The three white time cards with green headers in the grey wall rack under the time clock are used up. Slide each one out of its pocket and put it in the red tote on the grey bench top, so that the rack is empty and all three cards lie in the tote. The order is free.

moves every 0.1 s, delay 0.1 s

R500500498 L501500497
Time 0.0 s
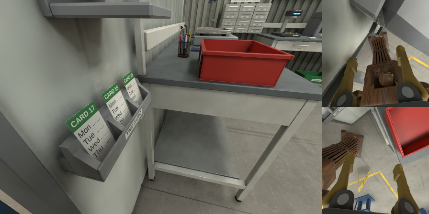C533 R561471353499600500585501553100e536404279 L458460307499600500585501553100e456405227

R497507499502498501500
R491520501505495503500
R482536503508490506500
R474550505512486509500
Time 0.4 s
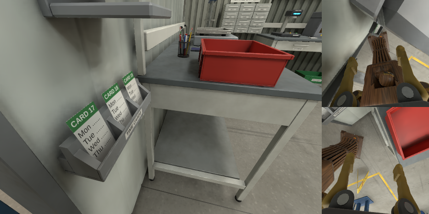C533 R559475353498600503583501555100e536404279 L458459307500600500585501553100e456405227

R468558506514484510500e506506517
R465563506515482511500e513507523
R463564506514482512500e521509531
R461564506514481512500e531512539
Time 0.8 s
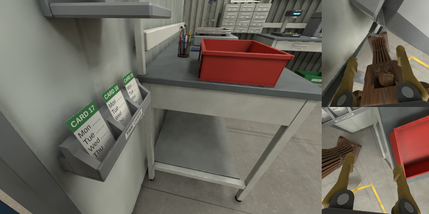C533 R549494356485598515572500570100e539403279 L458459307500600500585501552100e456405227

R460562507514481512500e540518548
R458561507513481512500e548527555
R455559507512480512500e551538562
R452557507511480512500e549551565
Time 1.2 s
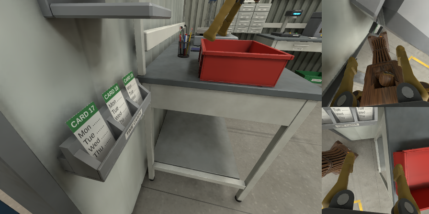C533 R537512359471593522557498582100e554405289 L458460307500600500585501552100e456405227

R449553508510481514500e547562565
R447547509509483517500e545573563
R447539509508485520500e543581557
R449532509508488523500e540589549
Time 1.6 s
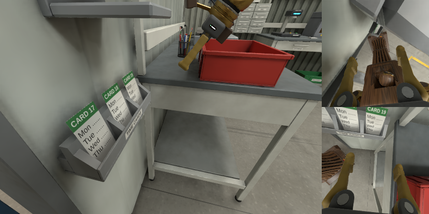C533 R518532362450584522536497593100e573421307 L458459307500600500585501552100e456405227

R451525510508491525500
R454519510507494526500
R457514511506496526500
R460511511506497526500
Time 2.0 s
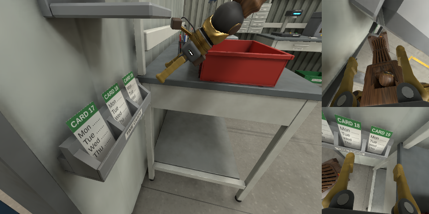C533 R502540364430569521526498596100e588448319 L458460307500600500585501552100e456405227

R463509510506498527500
R465508510505498527500
R469507509504499525500
R474505507504499522500
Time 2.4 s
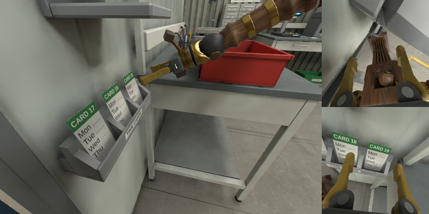C533 R487543368412543520522499598100e593474322 L458460307500600500585501552100e456405227

R481504504503500516500
R490502501
R497501499501501505500
hold
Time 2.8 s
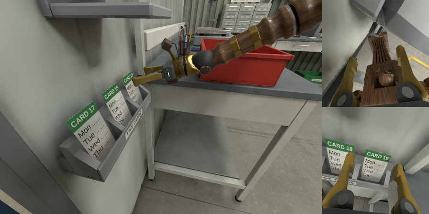C533 R481545370406527521521500598100e589486323 L458460307500600500585501552100e456405227

hold
hold
hold
hold
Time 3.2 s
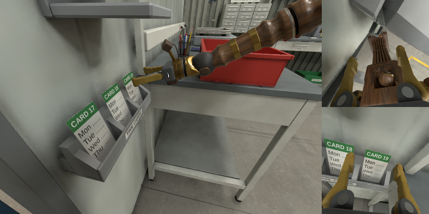C533 R481545370406526521522500598100e589488323 L458460307500600500585501552100e456405227

hold
R500499496
hold
hold
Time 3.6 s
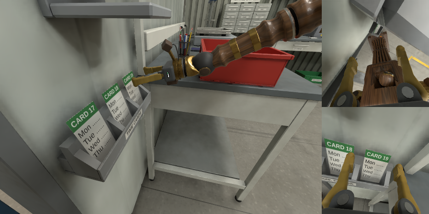C533 R481545370406526521522500598100e590488323 L458460307500600500585501552100e456405227

R501499497
hold
hold
R489502503
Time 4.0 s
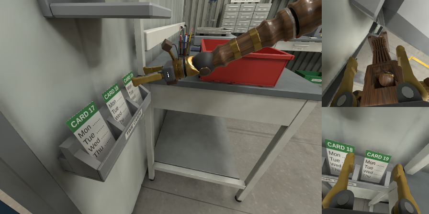C533 R481544370406526521522500598100e590488323 L458460307500600500585501552100e456405227

R477506509
R469508511
R468508510
R475506505
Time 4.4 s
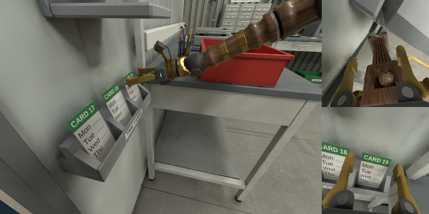C533 R474546373406526521521500598100e583489325 L458460307500600500585501552100e456405227

R483504502
R491503500
hold
hold
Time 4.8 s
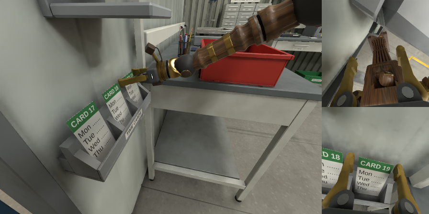C533 R468548375406526521521500598100e576491326 L458460307500600500585501552100e456405227

R501500497500500500481
hold
hold
hold
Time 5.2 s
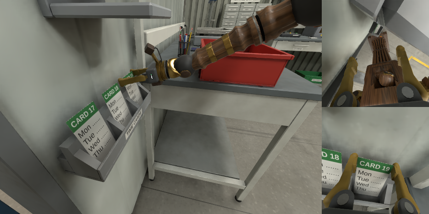C533 R468548375406526521521500598084e576491326 L458460307500600500585501552100e456405227

hold
hold
R502488497499501500500
R505477496
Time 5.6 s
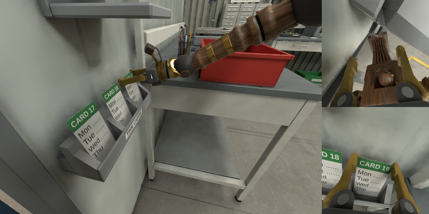C533 R468548375406526521521500598083e576491326 L458460307500600500585501552100e456405227

R514463495
R525458492
R542463488499500499500e526467496
R557473484498499498500
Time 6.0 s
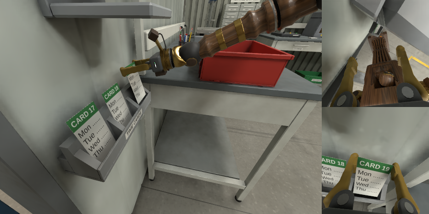C533 R473537374406526521522500597084e582485326 L458460307500600499585501552100e456405227

R565478480493496495500
R567478478488493492500
R563475477484490489500
R559474478482489486500
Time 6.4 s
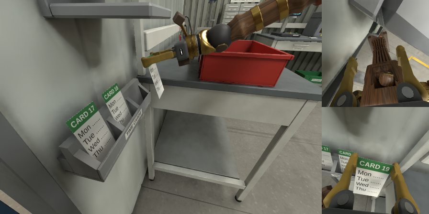C533 R492529368407532515518507598084e597472320 L458460307500600499585501552100e456405227

R558471482481490483500e488434491
R560468489482492481500e479434491
R564465499485495478500
R567463509488499476500
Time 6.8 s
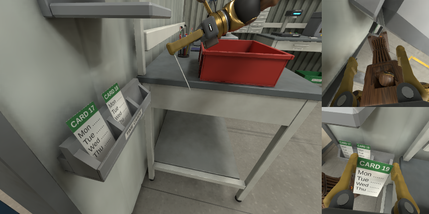C533 R509520363413548498511524597083e601452314 L458460307500600499585501552100e456405227

R568462520492503474500
R567463527495506474500
R565464534499508474500
R563466538501509474500
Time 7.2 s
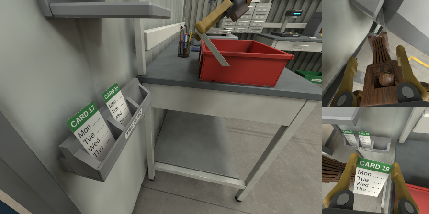C533 R527511368426567494519529594083e596433308 L458459307500600499585501552100e456405227

R561469541503510474500
R559473542504510475500
R558478543506510475500
R557485544507509475500
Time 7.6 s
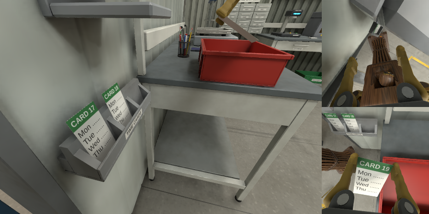C533 R549501383449586504537518591083e588426306 L458459307499600500585501552100e456405227

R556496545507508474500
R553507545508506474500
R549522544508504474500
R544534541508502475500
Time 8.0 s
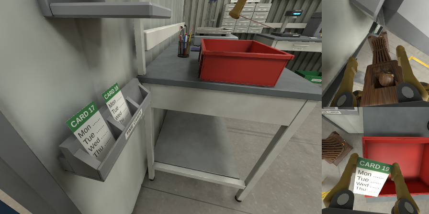C533 R566500398474596513547501588083e580428312 L458459307499600500585501552100e456405227

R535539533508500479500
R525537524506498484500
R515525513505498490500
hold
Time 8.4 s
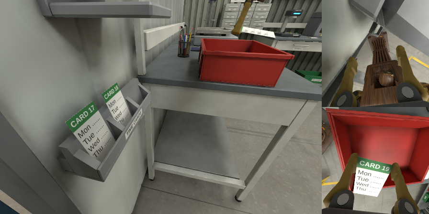C533 R577512409495598519545485588083e574440320 L458459307500600500585501552100e456405227

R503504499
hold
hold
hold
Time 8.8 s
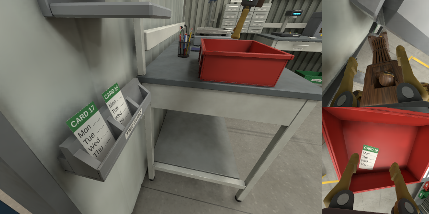C533 R578514411497598521544482588081e573443322 L458459307500600500585501553100e456405227

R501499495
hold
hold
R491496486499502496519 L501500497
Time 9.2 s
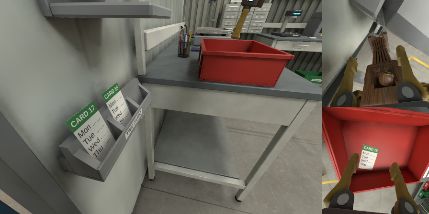C533 R578515411497598522544482588081e573443322 L458459307500600500585501553100e456405227

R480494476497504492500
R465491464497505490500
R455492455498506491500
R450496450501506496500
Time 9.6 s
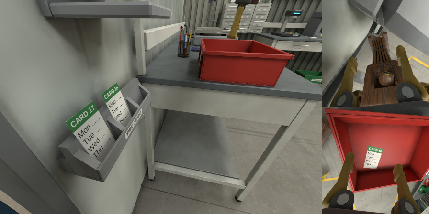C533 R570513405505598519546481587100e567436319 L458459306499600499585501553100e456405227

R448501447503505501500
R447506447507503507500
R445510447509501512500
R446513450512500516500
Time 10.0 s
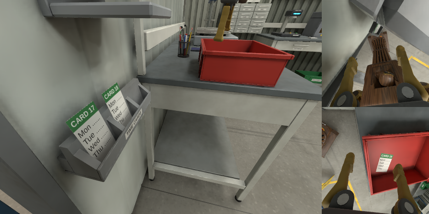C533 R553514389505597524551477583100e555421309 L458460306500600499585501553100e456405227

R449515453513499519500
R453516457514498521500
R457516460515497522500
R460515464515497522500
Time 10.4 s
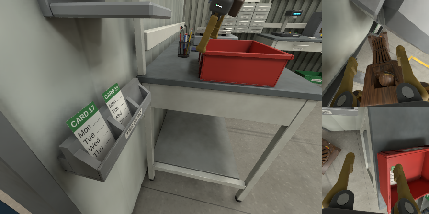C533 R536520375485591538555476580100e558413300 L458460306500600499585501552100e456405227

R461515466515497522500
R461515467514496523500
R460515468514495523500
R460516468513494523500e541559539
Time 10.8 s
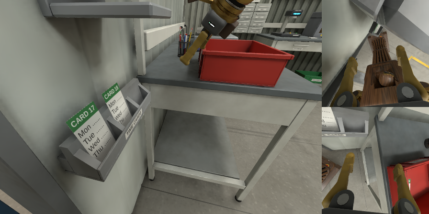C533 R523525364463578551557476578100e573416303 L458460306500600500585501553100e456405227

R458516469513493523500
R456517470512492524500
R455517471510491524500
R454518472508489524500
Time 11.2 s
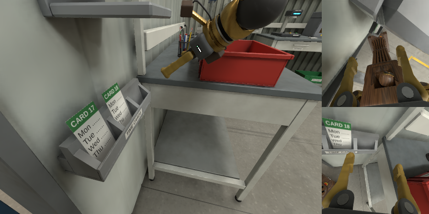C533 R509531355442559556557480580100e586434313 L458459306500600500585501552100e456405227

R452519474506487523500
R450520477504484521500
R449520479501481519500
R450520483499479517500
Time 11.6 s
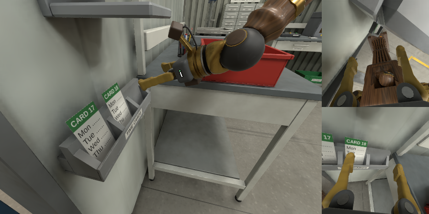C533 R492537347423539550549487586100e588456322 L458459306500600500585501552100e456405227

R453520486497477514500
R460518489495479510500
R470515493495482506500
R481511495497488503500
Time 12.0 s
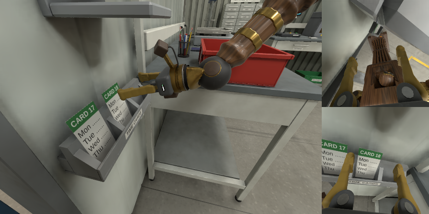C533 R477542344408527530530497595100e582470326 L458459306500600500585501552100e456405227

hold
hold
R500501498
hold
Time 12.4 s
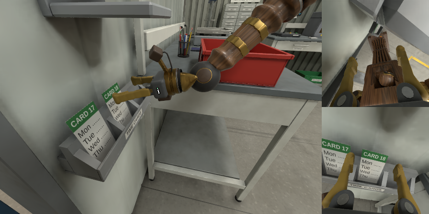C533 R474544343406525522522499597100e579474327 L458459306500600500585501552100e456405227

hold
R489503500499500500500
R477506502
R468507503
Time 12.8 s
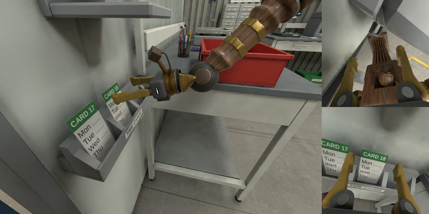C533 R472545344406526521522499598100e578474327 L458459306499600500585501552100e456405227

R468507503
R475506502
R483504501
R491502500
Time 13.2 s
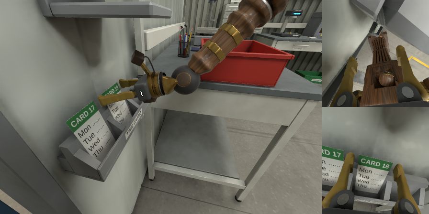C533 R463548345406526521522500598100e568476329 L458459306499600500585501552100e457405227

R496500499
hold
R500498498500500500480
hold
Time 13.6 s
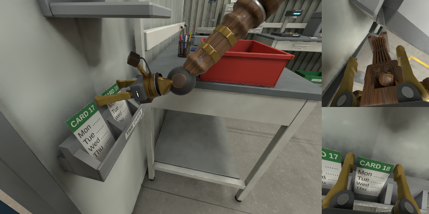C533 R461548346406526521522500598100e565477329 L458459306500600500585501552100e456405227

hold
hold
R501499497
R501499497500500500495
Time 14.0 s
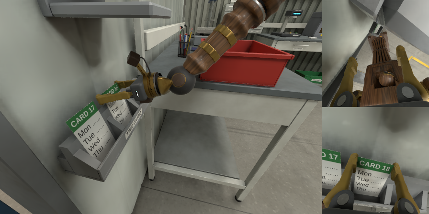C533 R461548346406526521522500598084e565477329 L458459306500600500585501552100e456405227

hold
hold
R502488497
R505477496500499500500
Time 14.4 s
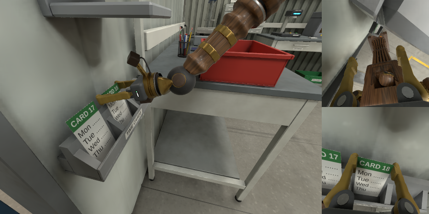C533 R461548346406526521522500598084e565477329 L458459306500600500585501552100e456405227

R512464495e516482498
R522458493 Le493512520
R538463490500500500500
R553473488499500499500 L501499498
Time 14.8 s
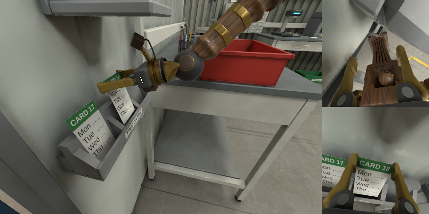C533 R465537345406526521522500598084e572470329 L458459306500600499585501552100e456405227

R563484491498501494500e558489482
R567489496496502489500
R563490503494503483500
R557489509492504480500
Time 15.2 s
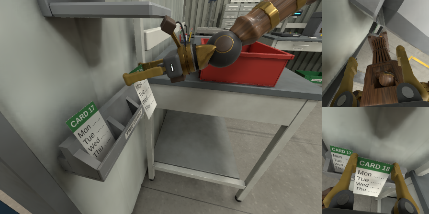C533 R482533343408532522523501597084e591465322 L458460306500600499585501552100e456405227

R553485518492505477500
R552481525493505476500
R554475532494506475500
R556472536495506474500
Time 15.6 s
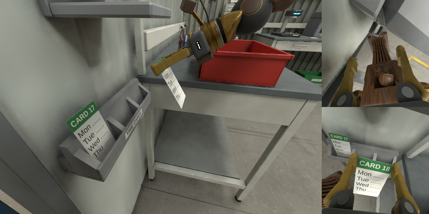C533 R501528350420556522529503596084e604454313 L458459306500600499585501552100e456405227

R556469539496506474500
R556467541497506474500
R556466542497506475500
R556465543497506475500
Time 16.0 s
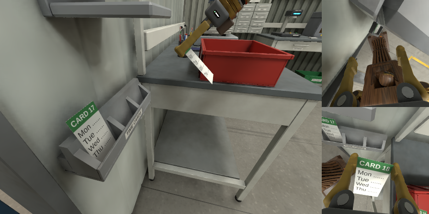C533 R518519363440576523534499594084e608444306 L458459306500600499585501552100e456405227

R555464543497506476500
R554464543497506476500
R554466543498505476500
R555469543498505477500e456490523
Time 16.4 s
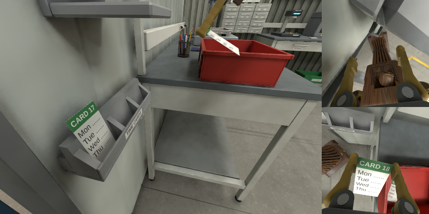C533 R535509377462590522539493592084e604436304 L458459306500600500585501552100e456405227

R555473544498505478500e453497528
R557478545498505479500e450505532
R557487546498504481500e448515537
R555497546498503483500
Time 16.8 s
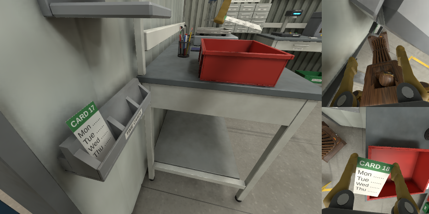C533 R550502390483596521541488590084e596433308 L458459306499600500585501552100e456405227

R551512544499502488500
R545525540
R535533531
R526533521502500500500
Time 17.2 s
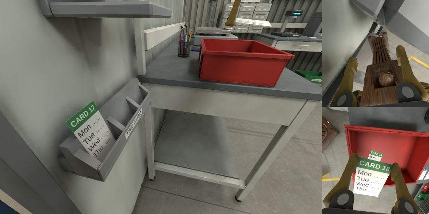C533 R568506406497598518541485590084e586440317 L458459306500600500585501552100e456405227

R516524510502500501500
hold
hold
hold
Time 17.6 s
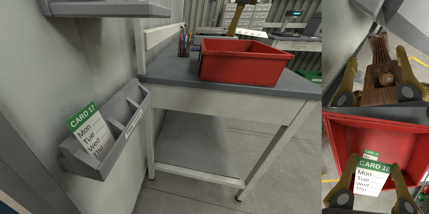C533 R572513412496598519541484590084e582450322 L458459306500600500585501552100e456405227

hold
hold
R502509493
R502522493
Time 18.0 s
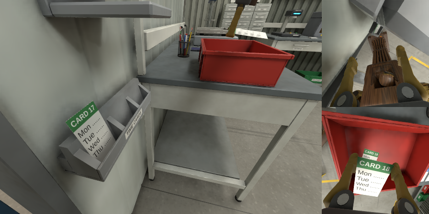C533 R572514412496598520541484590084e582450322 L458459306500600500585501552100e456405227

R502539493
R502550494501501500500
R502557494
R502560494
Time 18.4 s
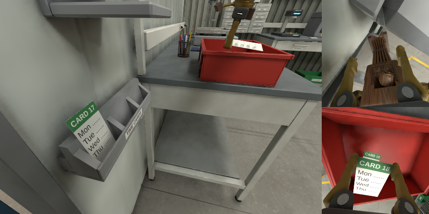C533 R572526412496598519541484590084e583454323 L458459306500600500585501552100e456405227

R502557494502500500500
R502552493
R501540493
R502528493501500499516
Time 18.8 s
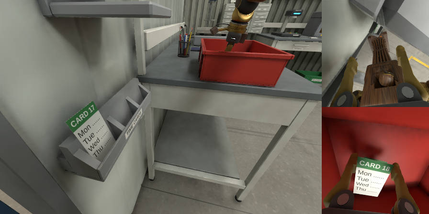C533 R573545412496598520541483590084e581464326 L458459306500600500585501552100e456405227

R501515493
hold
hold
hold
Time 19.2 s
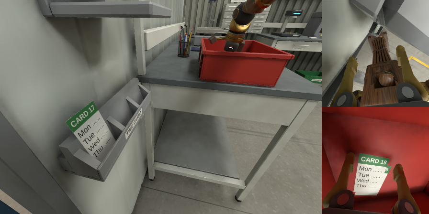C533 R573551412496598521541483589100e580468327 L458459306500600500585501552100e456405227

hold
R501483493
R500468493501501500500
R498449492501500502500
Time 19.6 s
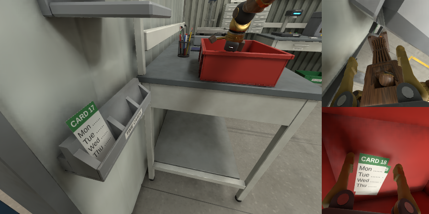C533 R573550412496598521541482590100e580468326 L458459307500600499585501552100e456405227

R496436490501499503500
R492429489501498505500e501476495
R487428488501496508500
R480431485502494512500
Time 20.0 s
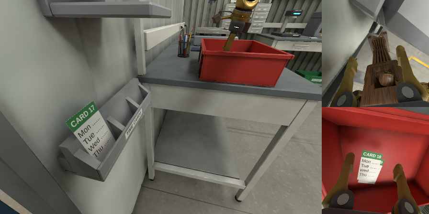C533 R570531411492597522541483590100e585456323 L458459306500600499585501552100e456405227

R473436482503492516500
R467446480504490519500
R463458478504489521500
R460471474504489522500
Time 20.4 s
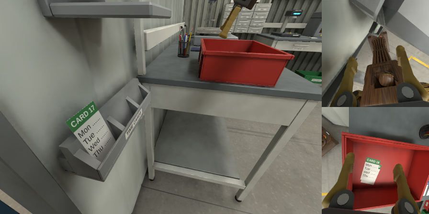C533 R561512407473593524535486593100e593448317 L458459306500600499585501552100e456405227

R456481468504489523500
R453490459503490522500
R450497452503491522500e520519494
R450504447502492520500
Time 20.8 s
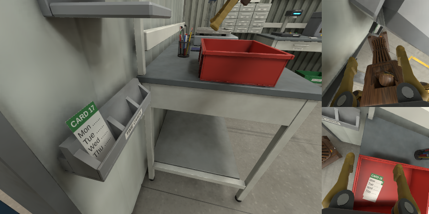C533 R548507399451584523527489596100e603449312 L458460306500600499585501552100e456405227

R452509444502493518500
R454513442502494517500
R456516441501495515500
R457519440501496514500
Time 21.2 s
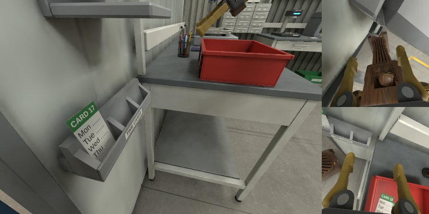C533 R529510381432570521521491597100e613457306 L458460306500600499585501552100e456405227

R459521440500496513500
R460522440500497512500
R462523440500497512500
R462524440500497511500
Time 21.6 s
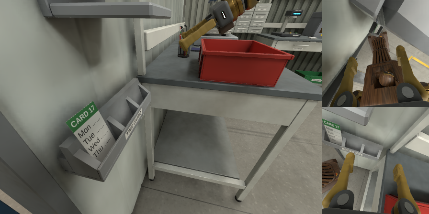C533 R515517364422559518518493598100e617462304 L458460306500600499585501552100e456405227

R462525440500498511500
R461525440500498510500
R460526441500498510500
R459526442500499510500
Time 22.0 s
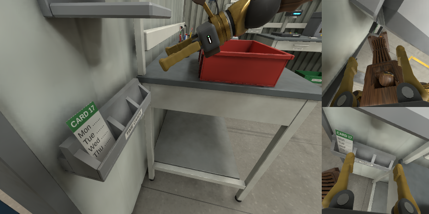C533 R501526346415549516515495599100e614464307 L458460306499600500585501552100e456405227

R458527443500499510500
R456527444500500510500
R454527446500500511500
R451527448500502512500
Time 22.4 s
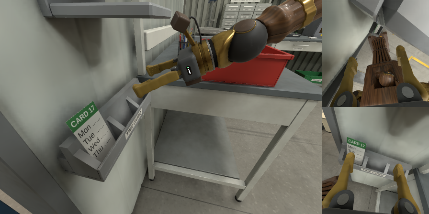C533 R487534330410540516515496599100e605470316 L458460306499600500585501552100e456405227

R451527451499503512500
R454523461499505511500
R460518472499506509500
R473512483
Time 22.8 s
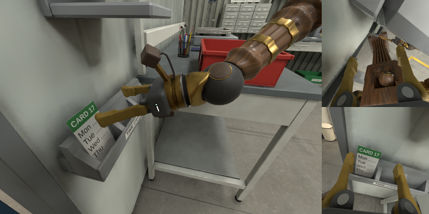C533 R472542317406529519519498598100e586482325 L458460306499600500585501552100e456405227

hold
hold
hold
hold
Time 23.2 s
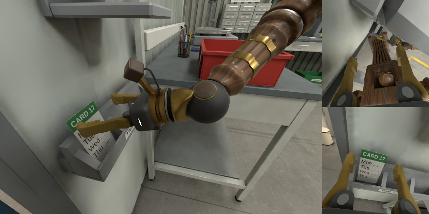C533 R467545314406526522522499597100e576487327 L458460306499600500585501552100e456405227

hold
R488503499
R476506501
R468508502
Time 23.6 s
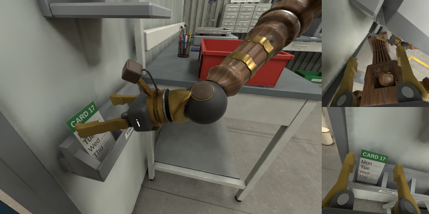C533 R466545314406526522522499597100e575488327 L458460306500600500585501552100e456405227

R468508503499500500500
R475506502
R483504501e480507500
hold
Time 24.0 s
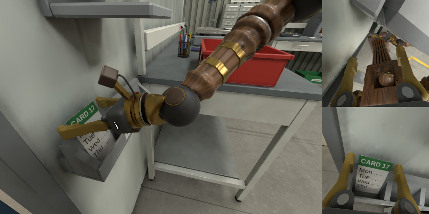C533 R455548316406526521522500597100e565490328 L458460306500600500585501552100e456405227

R496500499
hold
R500499499501500500480
hold
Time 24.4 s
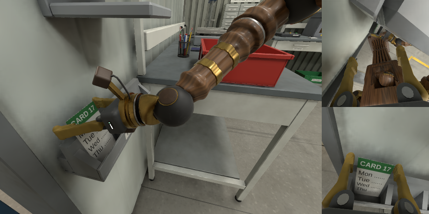C533 R453548316406526521522500597100e563490328 L458460306500600500585501552100e456405227

hold
hold
hold
hold
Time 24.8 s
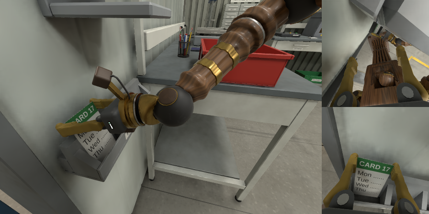C533 R453548316406526522522500597084e563490328 L458460306500600500585501552100e456405227

R503489497500499500495
R506477496
R513464495
R523458493
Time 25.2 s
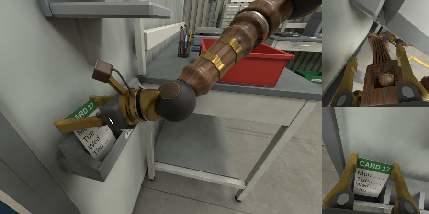C533 R454544316406526521522500598084e564488328 L458460306500600499585501552100e456405227

R539465491499499500500
R554477491498499498500e557484491
R562492497494497493500e564483485
R563503505491495487500e564477480 Le493511519
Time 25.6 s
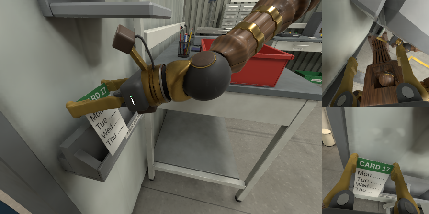C533 R465535314406527520521500598084e576480328 L458460306500600500585501553100e456405227

R557509513488493483500
R550512518487492481500
R545511522486492480500
R543508526486493479500
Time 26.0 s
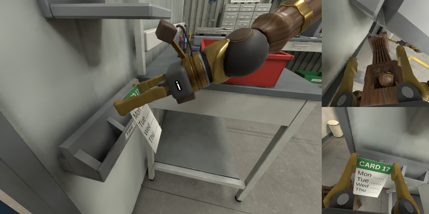C533 R484538318412546509515510598084e596472321 L458460306500600500585501553100e456405227

R544502533488495477500
R548496541490497476500
R551488548493499476500
R553482552495502476500
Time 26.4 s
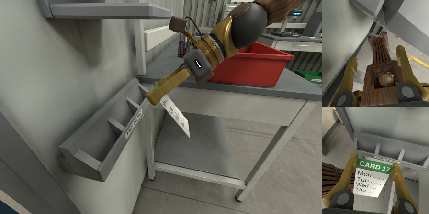C533 R498539329424565496512520597084e599456317 L458460306500600500585501553100e456405227

R553476554498504477500
R551472554500505478500
R550469554501506480500
R549467554503507481500
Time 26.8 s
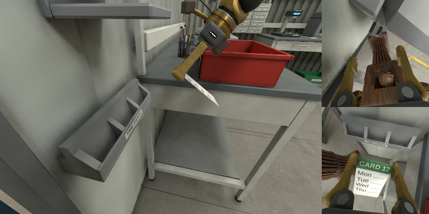C533 R512533343439579496519520596084e596439311 L458460306500600499585501552100e456405227

R548465554504507481500
R547464553505507482500
R546463553506507482500
R545463553506508483500
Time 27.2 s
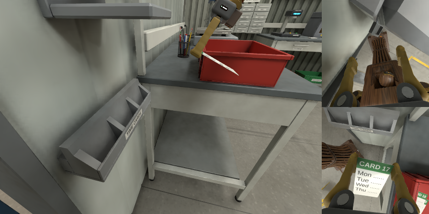C533 R528522363458591503530511595084e591429307 L458460306500600500585501552100e456405227

R545463554506508483500
R546465554507507483500
R546468555507507484500
R547471555507506484500
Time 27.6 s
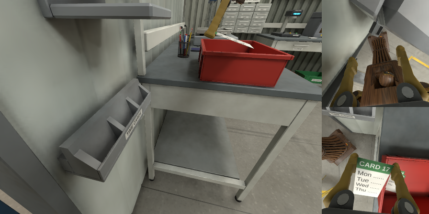C533 R542511380475596511538499592084e585424306 L458460306499600500585501552100e456405227

R548478556507506485500
R547485557507505485500
R546498556507503487500
R542511553506500490500
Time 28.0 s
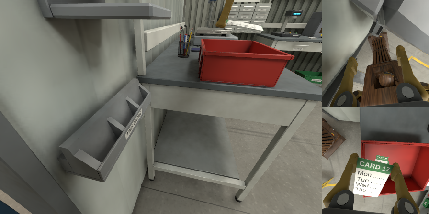C533 R557505399491598518543487589084e578428312 L458460306499600500585501552100e456405227

R534522541505498494500
R525527528504497497500
R516521514
hold
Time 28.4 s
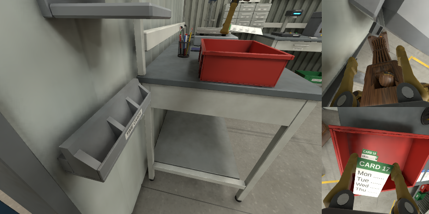C533 R566512413496597522540481590084e574442321 L458460306500600500585501552100e456405226

R504504497502500499500
hold
hold
hold
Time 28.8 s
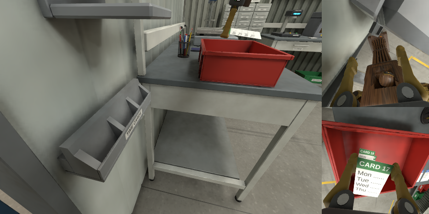C533 R568514414497597523540480590084e574446323 L458460306500600500585501552100e456405227

R501509494
R501521495
R502538495
R502549495
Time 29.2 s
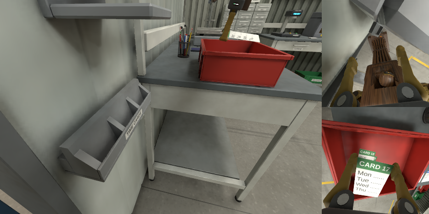C533 R568518415497597523539480590084e574447323 L458460306500600500585501552100e456405227

R502557494
R502560494
R502557494502500500500
R502551493
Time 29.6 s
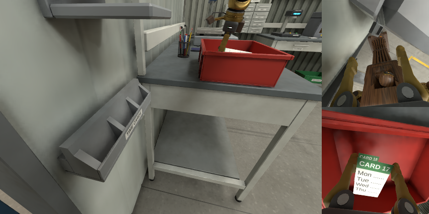C533 R568536415497597523539480590084e573456326 L458460306500600500585501552100e456405227

R502539493
R501527493501500499516
R501515493
hold
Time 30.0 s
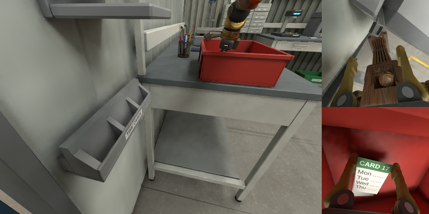C533 R568550415497597524539479589093e572465328 L458460306500600500585501552100e456405227

hold
hold
hold
R502485494
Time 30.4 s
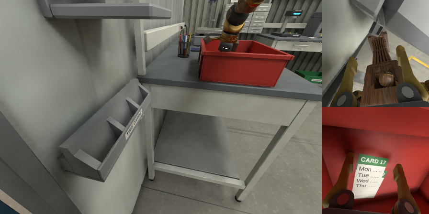C533 R568551415498597525539478589100e572466328 L458460306500600500585501552100e456405227

R502471494
R502453493
R501441492
R501433490
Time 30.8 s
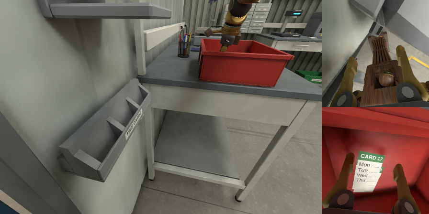C533 R568542415497597525539478589100e573461327 L458460306500600499585501552100e456405227

R501430488
R501430486
R501432483500501500500
R501442482
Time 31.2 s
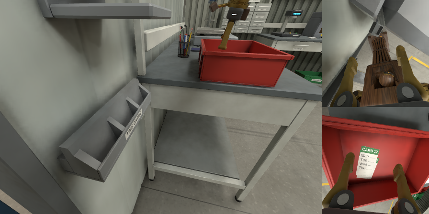C533 R568521413497597525539478589100e575447323 L458460306500600499585501552100e456405227

R501454481
R501470485
hold
hold
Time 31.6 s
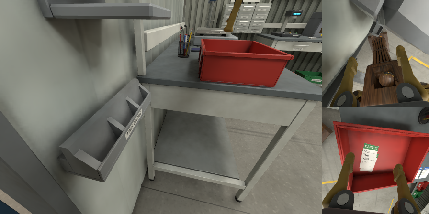C533 R568507408497597525540478589100e577436317 L458460306500600499585501552100e456405227

hold
hold
hold
hold
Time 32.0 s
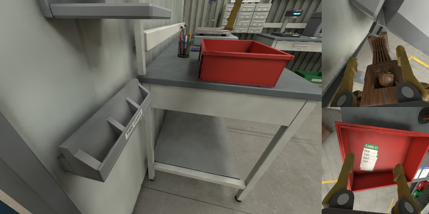C533 R568507408497597525540478589100e577435317 L458460306500600500585501552100e456405227

hold
hold
hold
hold
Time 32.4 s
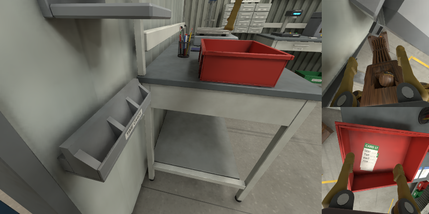C533 R568507408497597525540478589100e577435317 L458460306500600500585501552100e456405227

hold
hold
hold
hold
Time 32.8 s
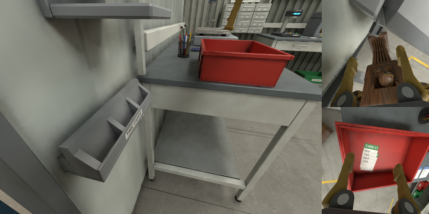C533 R568507408497597525540478589100e577435317 L458460306500600500585501552100e456405227

hold
hold
hold
hold
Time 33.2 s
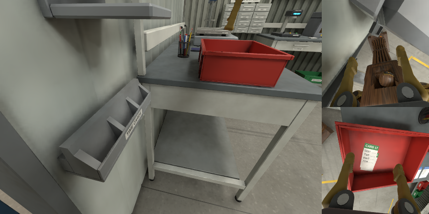C533 R568507408497597525540478589100e577435317 L458460306500600500585501552100e456405227

done
